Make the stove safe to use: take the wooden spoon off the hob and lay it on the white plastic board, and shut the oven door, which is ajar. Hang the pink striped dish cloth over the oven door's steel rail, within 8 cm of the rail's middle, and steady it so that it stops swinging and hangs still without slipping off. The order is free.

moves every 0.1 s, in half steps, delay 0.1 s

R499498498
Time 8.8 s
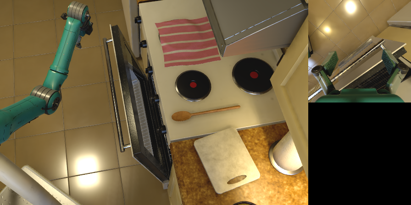C563 R431847510494598516544488589096

R500500496501494497500
R502502489502484493495
R505508479501466485500
R509516467501444474490
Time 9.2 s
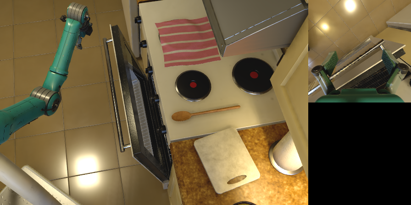C563 R431848509497599517536486592096

R511522457498426467500
R514526452494414462489
R512528448489408459500
R512528446484406459495
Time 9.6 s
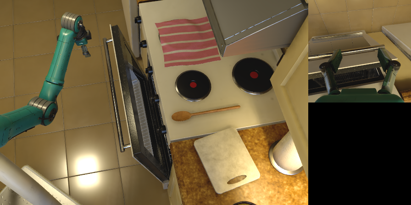C563 R434854498515597516465490593081

R514528447480406458500
R514528447475408458495
R514528447471410458500
R514528447466412457495
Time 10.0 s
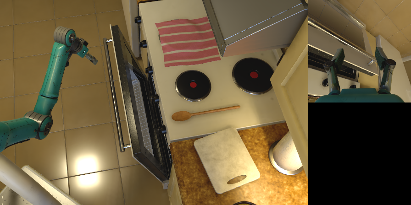C563 R437861486534593516415523547070

R514528447460414457500
R514528447456414457495
R514526447454416458500
R513526446449420457495
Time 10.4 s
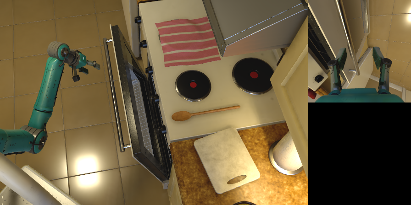C563 R440867476550585516416552485060

R512528446445424457500
R512528448441426458495
R512526448437430458500
R514526447432432457496
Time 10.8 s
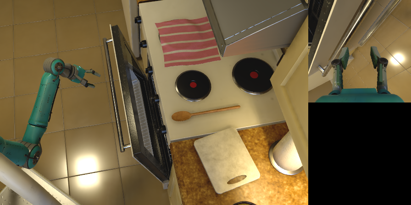C563 R443873465566573515461551423050

R513526450436440460500
R511522455442450466500
R507516467454462475500
R505510479468476482500
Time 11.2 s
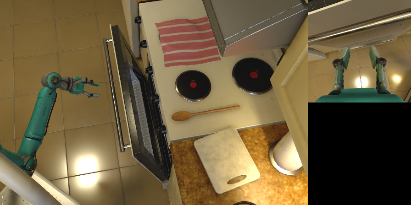C563 R445879454579560515513508401046

R502504489483488489500
R500500494
hold
hold
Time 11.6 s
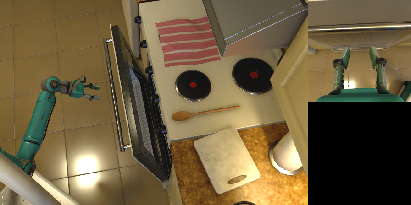C563 R446880453581557515518500402046

hold
hold
hold
R499496498
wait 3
R506498500
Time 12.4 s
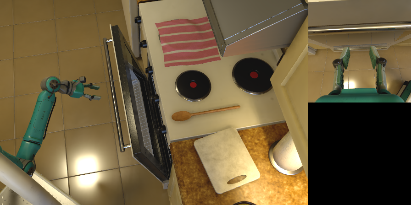C563 R446880453581557515518500402046

R515498501
R527496505
R541496506
R552494508
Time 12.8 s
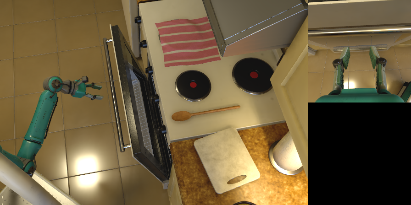C563 R451880453581557515518500402046

R559490509
R563484512500500500500
R562482511
R568480510
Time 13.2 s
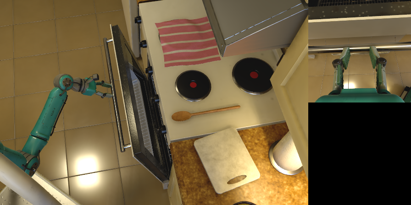C563 R463878456580558515519500402046

R568484510500502500497
R568486510500502500508
R566488509
R563492508
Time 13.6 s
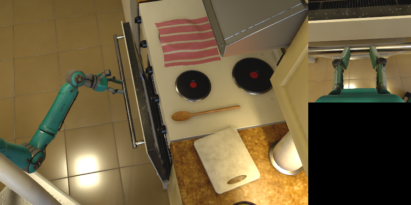C563 R476874459580557515518501402045

R559496508
R545494506
R532490505
R520492503
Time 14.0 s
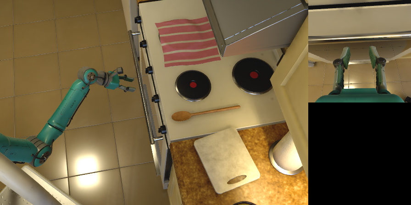C563 R489872461580558514518500402045

R511496502
hold
hold
hold
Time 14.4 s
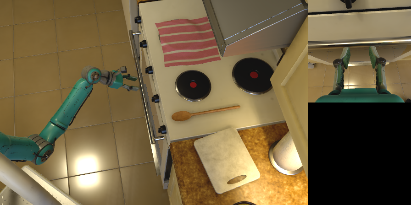C563 R492872461580558515518500402045

R498486494
R496474489
R495454482
R494436474
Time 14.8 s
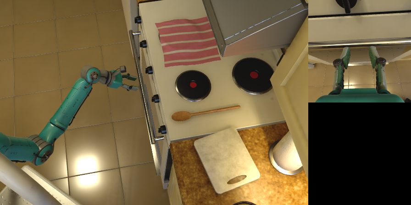C563 R491866459581557515518500402044

R495420465
R498410460
R507406457500502500500
R516408453
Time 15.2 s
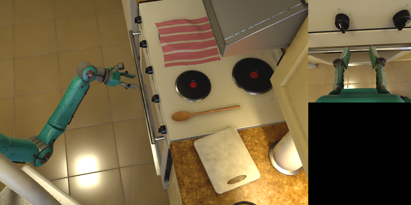C563 R491848451580558515518500402044

R528414449498502501500
R533416447
R537418445500502500500
R539420445501504502500
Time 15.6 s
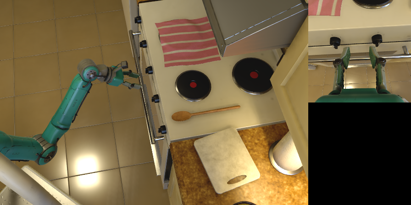C563 R498830439580558514517500401044

R546430446
R557444446
R568464448499502503500
R579480448
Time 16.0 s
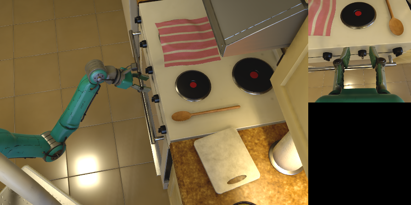C563 R510818428579560512515500401044

R586490450499502503500
R588494449499502503500
R590496449499502503500
R590498449501502502500
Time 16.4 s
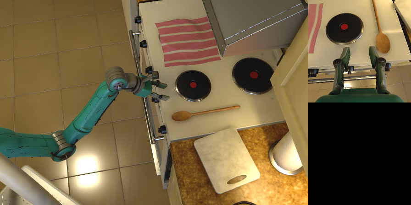C563 R530817416578562511514500401045

R588498451501502502500
R587496452499502503500
R577496456499502503500
R565496462
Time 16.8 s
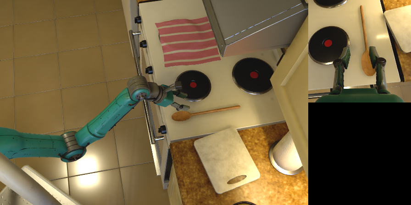C563 R549817406576564510513500401045

R544496475500500500500
R525498486
R510498494500500500500
R501496497
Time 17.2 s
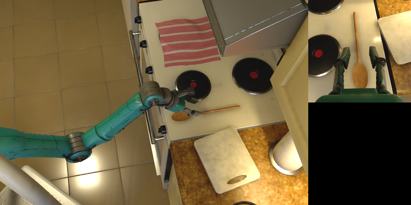C563 R556817402576564510513500401044

hold
hold
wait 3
R496498501
hold
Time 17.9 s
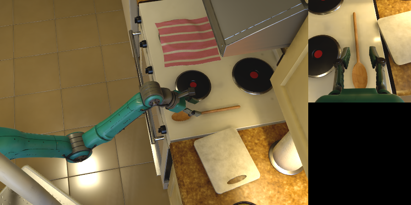C563 R556817402576564510513500401044

hold
R497496499
hold
R500500500
R503508501
R508522503
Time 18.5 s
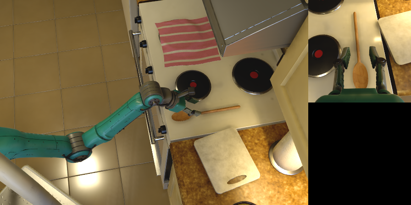C563 R556818403576564510513500401044

R513538506
R515546507
R515546507500498500500
R512540504
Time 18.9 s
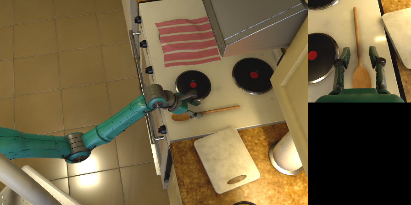C563 R560827404576564510513499401044

R509530501
R504518500
R500510500
R499504498
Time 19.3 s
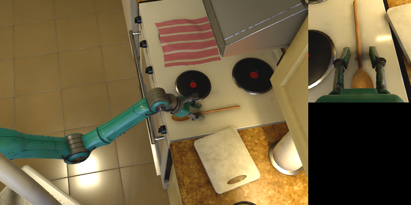C563 R562833405576564510514499401045

hold
hold
R498496501500500500460
R498496501500500500460
R497496499502500499460
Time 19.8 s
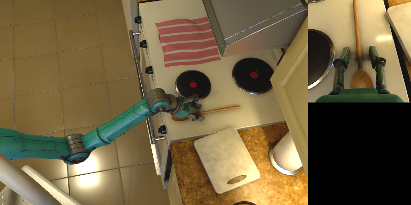C563 R562833405576564510514499401044

hold
R497496499500500500460
R497496499500500500473
hold
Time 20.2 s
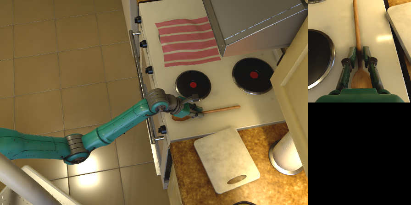C563 R562833405576564510514500401010

R499498498
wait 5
R499498498
hold
hold
R500488496500502500500
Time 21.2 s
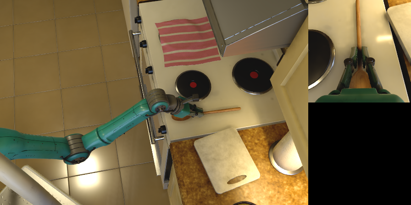C563 R562833404576564511514500401010

R503476490500504500500
R505458481500506500500
R508444471500510500500
R515440456500516500500
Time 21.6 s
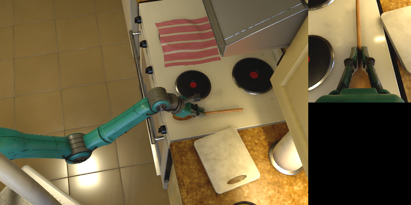C563 R563825401576564507509500400010

R522446440500522500500
R531462424500528500500
R533478412499534498500
R535488405497536499500
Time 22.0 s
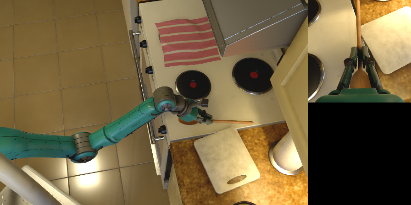C563 R570817384576564491488500401010

R535494405498536501500
R535500407500536500500
R532508415499532498500
R525516431499526498500
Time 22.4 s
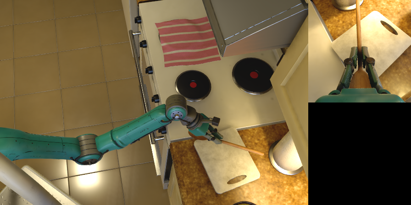C563 R578818364571564471463500407010

R517522449500520500500
R509520469500512500500
R502512484500506500500
R498506494
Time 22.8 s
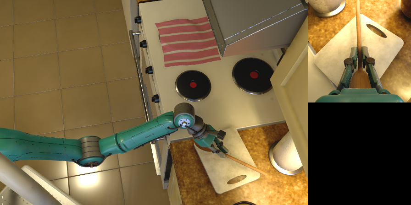C563 R581823356567565464453500412010

hold
R498496501
hold
hold
R497496499
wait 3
R498502501
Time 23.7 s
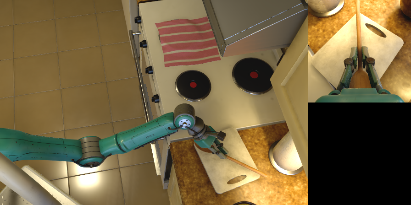C563 R581823356567565464453500412010

R498512501
R501520502
R503524501
R500520500
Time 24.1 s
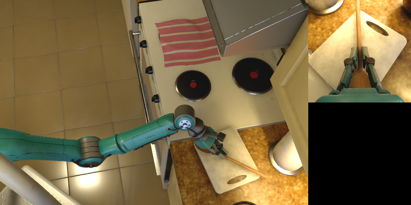C563 R581828357567565464453500412010

R497512499499500498535
hold
hold
hold
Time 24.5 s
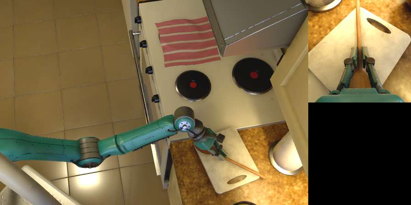C563 R581830357568564464453500412018

hold
hold
hold
hold
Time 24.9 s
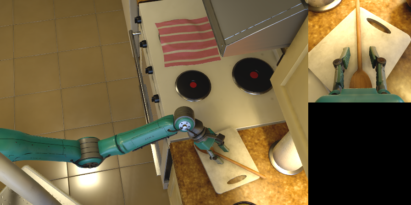C563 R581830357568564464453500412045

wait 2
R495488504
R492476507
R487460516
R480450527500498500500
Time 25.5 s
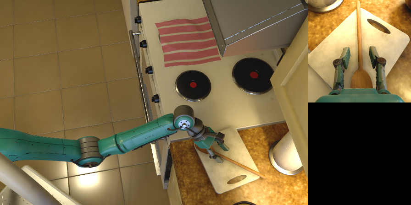C563 R580826358568564464453500412045

R470448546500492500500
R463452561499488498500
R460464580499482498500
R458478593499478498500
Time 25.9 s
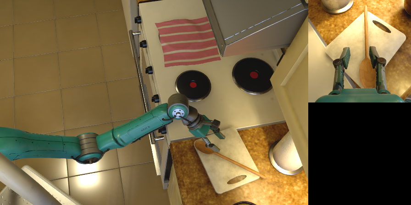C563 R574816370571563468459500409045

R457486600499476498500
R455488601499474498500
R452494600499476498500
R452498600500478500500
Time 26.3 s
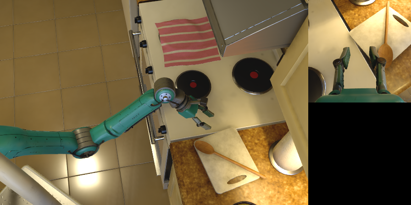C563 R565814392576562482477499403045

R452502600501476502500
R451504600501476504500
R451504600501478504500
R452504600501478502500
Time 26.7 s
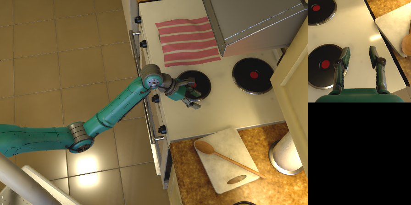C563 R554815415577563495494499400045

R452504600501478502500
R452504600501478502500
R451504600501478504500
R450504598501476504500
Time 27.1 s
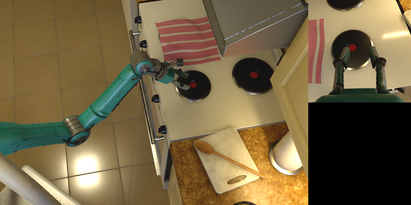C563 R546816435576564506509499400045

R450502598501476502500
R452502598501478502500
R457504589499480503500
R462504574499482503500
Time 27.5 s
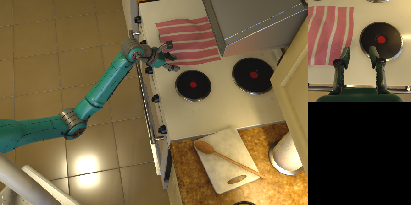C563 R534818460572566520527500404045

R472500551501488502500
R484498530503492501500
R492498514
hold
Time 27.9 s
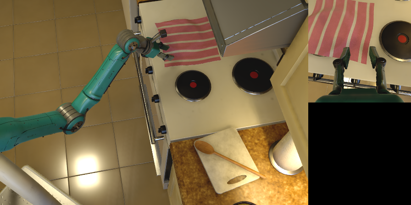C563 R529818470570567526535500406045

R499498498500500500500
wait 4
R501498497
hold
hold
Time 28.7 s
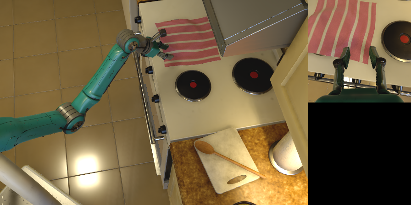C563 R529819470569567526535500406045

hold
R501504497
R504514499
R511530502
R516542502
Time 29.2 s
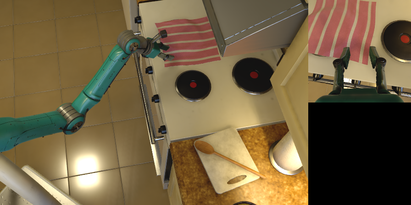C563 R530820470569567526535500406045

R514544503
R510540503
R506532500
R501522497
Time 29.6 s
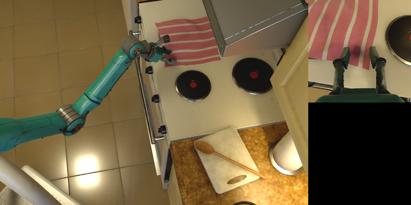C563 R533830471569567526535500406045

R499512498
R497504499
R497502499499500498500
R497502499501500497490
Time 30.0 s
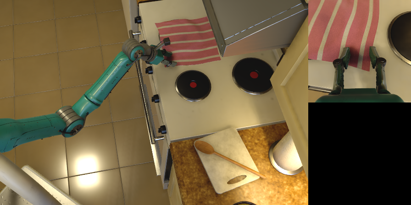C563 R534834471570567526535500406045

R497502499501500497500
R497502499501500497490
R497502499501500497490
R497502497501500497490
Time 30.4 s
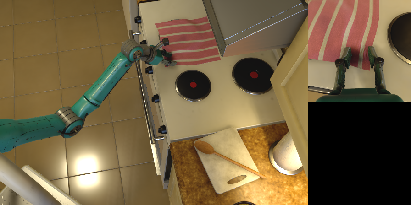C563 R533833471572564527535500406034

R497502497501500497490
R497502497501500497490
R497502497501500497490
R497502497501500497491
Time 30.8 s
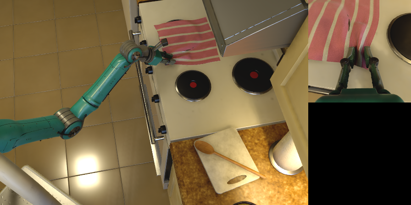C563 R533833471573562528535500406014

R497502499501500497493
hold
R499500498
R499500498500500500500
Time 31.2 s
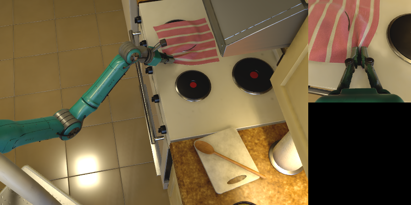C563 R533833471575560528535500406007

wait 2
R497490497500500500500
R495476491500502500500
R491450486501504497500
R487428483501506497500
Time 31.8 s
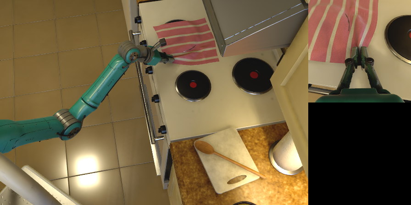C563 R532830470575560527534500406007

R485410478501506497500
R482398475500508496500
R479396474500508496500
R477398473500508496500
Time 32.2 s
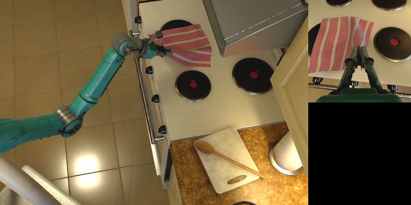C563 R528808465578557524529500404007

R470400471500508496500
R460406468500508496500
R452410465500508496500
R447412462500508496500
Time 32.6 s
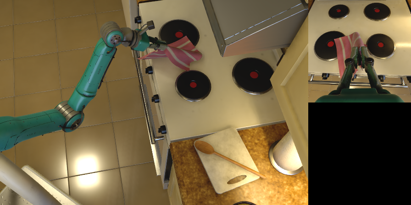C563 R520787458582554520524500403007

R443414462501508497500
R440416461501506497500
R440420461500506496500
R440426461500506496500
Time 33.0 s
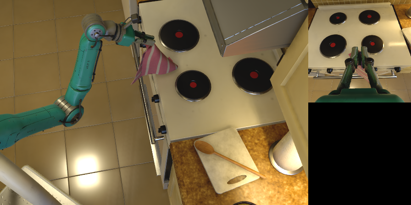C563 R507769450584552516519500402007

R439450463501506497500
R440480465499504498500
R446520469497500499500
R453552473500498500500
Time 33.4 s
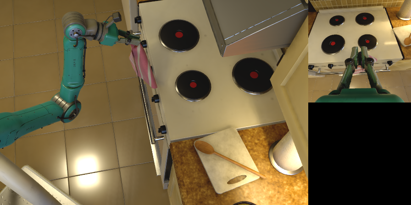C563 R494765442585550515517500401007

R470574484499498503500
R486584490499498503500
R500580496499500503500
R508568499500500504500
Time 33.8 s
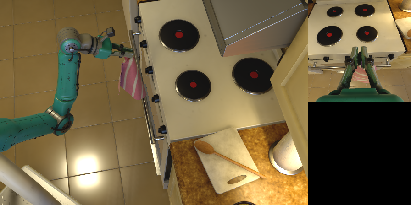C563 R490782440584551516518500402007

R508548499
R504528499
R502510499
hold
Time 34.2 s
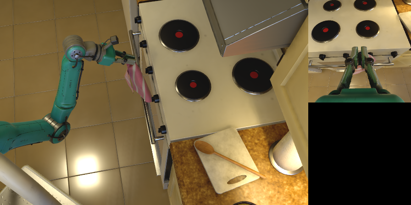C563 R492790440584553516519500402007

R499498498
hold
hold
hold
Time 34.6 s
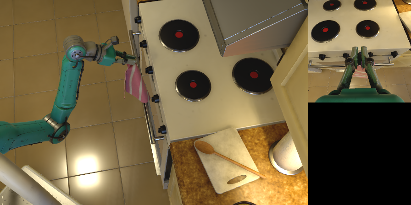C563 R492790440583553516519500402007

hold
hold
hold
hold
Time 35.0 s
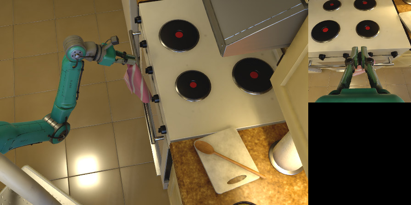C563 R492790440583553516519500402007

hold
hold
hold
hold
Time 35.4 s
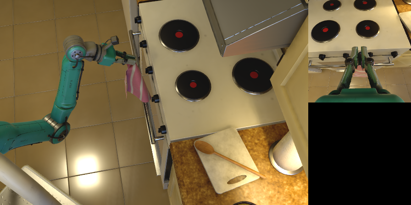C563 R492790440583553516519500402007

hold
hold
hold
hold
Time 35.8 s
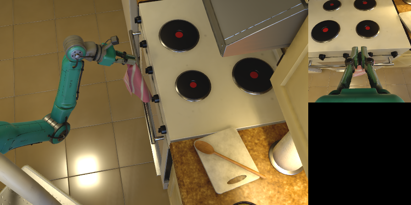C563 R492790440583553516519500402007

hold
hold
hold
hold
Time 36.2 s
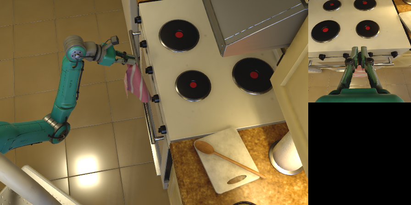C563 R492790440583553516519500402007

hold
R506498500
R520498503
R539500507499500503500
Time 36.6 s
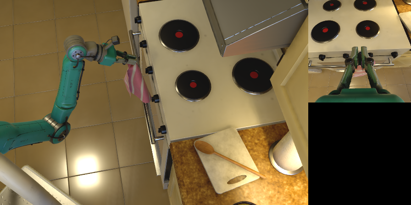C563 R493790441584553516519500402007

R555504509
R568506510501500502500
R576510514501500502500
R576514514
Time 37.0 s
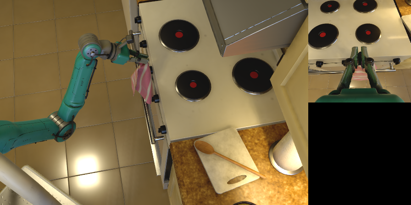C563 R507792443582555515518500402007

R570520514501500502500
R556526513501498502500
R539536513499498503500
R518546514
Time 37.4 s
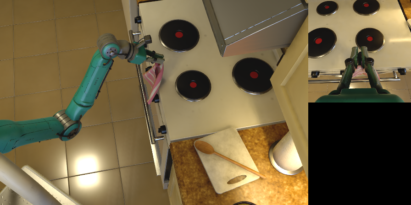C563 R522799447581557515519500402007

R501552515501500502500
R489554515
R482552513501500502500
R475552512500500504500
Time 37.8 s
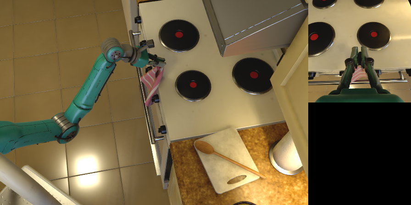C563 R521809450580558515519500402007

R474548510
R474542506499500503500
R477536502
R483524500
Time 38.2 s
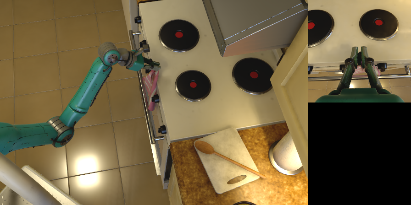C563 R516821452579560515518500402007

R489512500501500502500
R495504498
hold
hold
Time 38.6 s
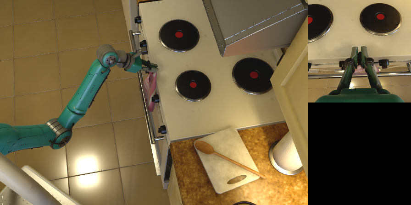C563 R514823452578560515518500402007

hold
hold
hold
hold
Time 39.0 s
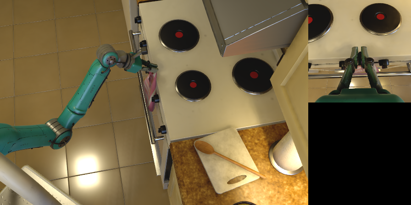C563 R514823452578560515518500402007

hold
hold
hold
hold
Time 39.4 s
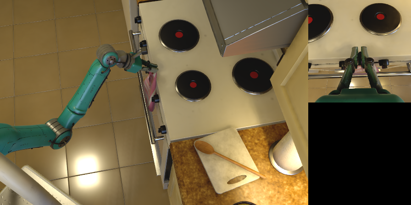C563 R514823452578560515518500402007

R494504500
R487514499
R478526498
R470536499
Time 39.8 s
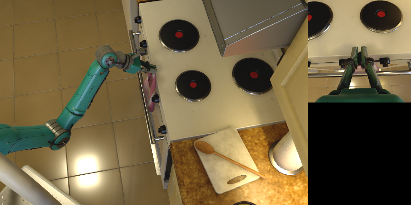C563 R512827452578560515518500402007

R463542499499500503500
R460544500
R451540500
R444532498
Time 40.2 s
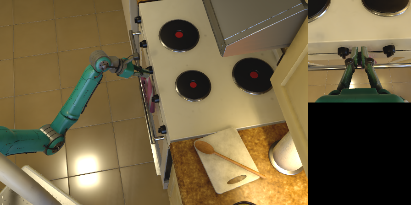C563 R504836453578561514518500402007

R437528498
R433528498
R432534500
R436540501
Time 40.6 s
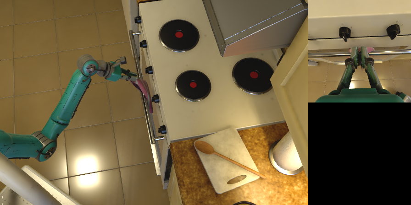C563 R488844453578561514518500402007

R442548501
R451554500
R460562500
R470568501
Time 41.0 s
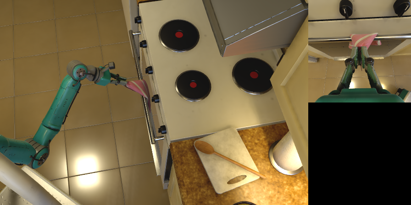C563 R477856453578561514518500402007

R484572502
R493570503
R505566502
R516564502
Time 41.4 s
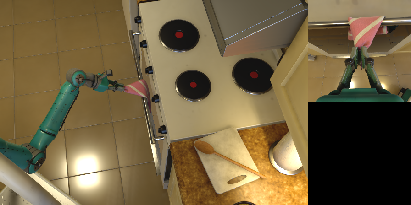C563 R476872454578561514518500402007

R525558503
R530550506
R536538504
R538528505
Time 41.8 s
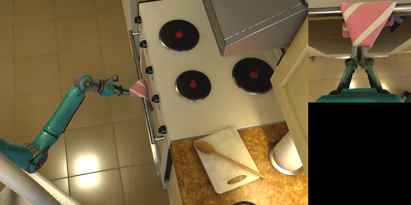C563 R482884455578561514518499402007

R538522505
R534520504
R525512503
R515506501
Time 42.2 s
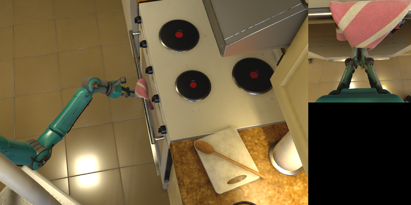C563 R490889457578561514518500402007

R506502500
hold
hold
hold
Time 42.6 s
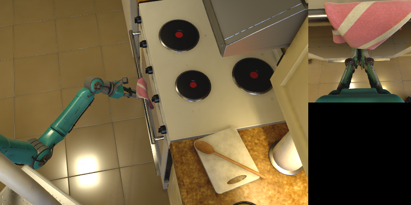C563 R491890457578561514518500402007

hold
hold
hold
hold
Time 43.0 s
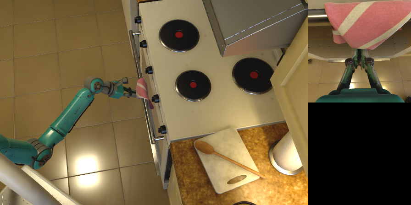C563 R491890457578561514518500402007

hold
hold
R498498501500500500525
hold
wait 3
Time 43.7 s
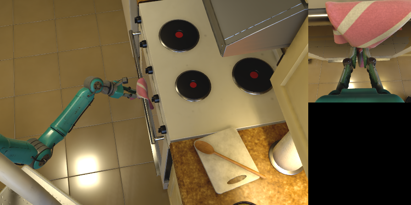C563 R491890457578561514518500402030

hold
hold
hold
R497496497
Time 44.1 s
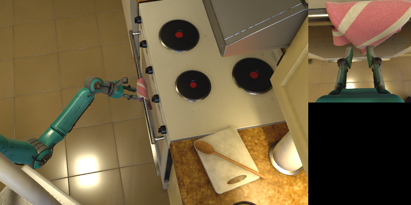C563 R491890457578561514518500402032

R492498497
R483500496
R472500494
R458500490500500500514
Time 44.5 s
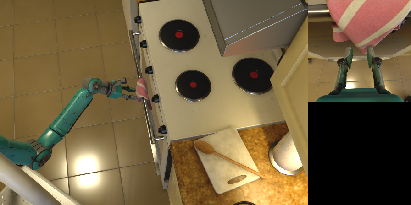C563 R488890456578561514519500402032

R446496488
R434492484500500500536
R427488483
R425490484500500500540
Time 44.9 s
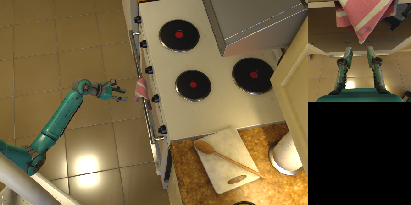C563 R473889453578561515519500402046

R428490485500500500540
R439490487500500500532
R458492490
R476496494
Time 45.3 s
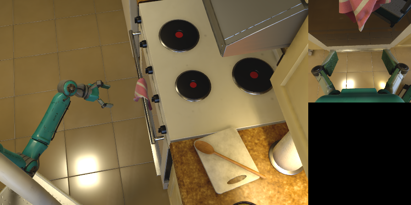C563 R460887451578561515519500402096

hold
hold
hold
hold
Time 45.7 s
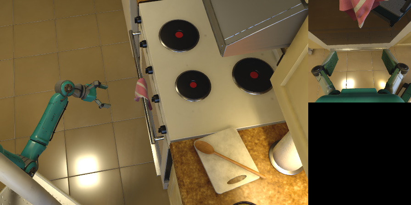C563 R459887451578561515519500402096

hold
hold
hold
hold
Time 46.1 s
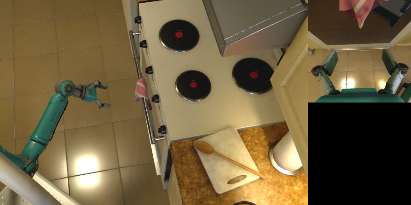C563 R459887451578561515519500402096

hold
hold
hold
hold
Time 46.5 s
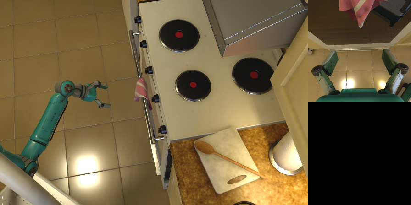C563 R459887451578561515519500402096

done
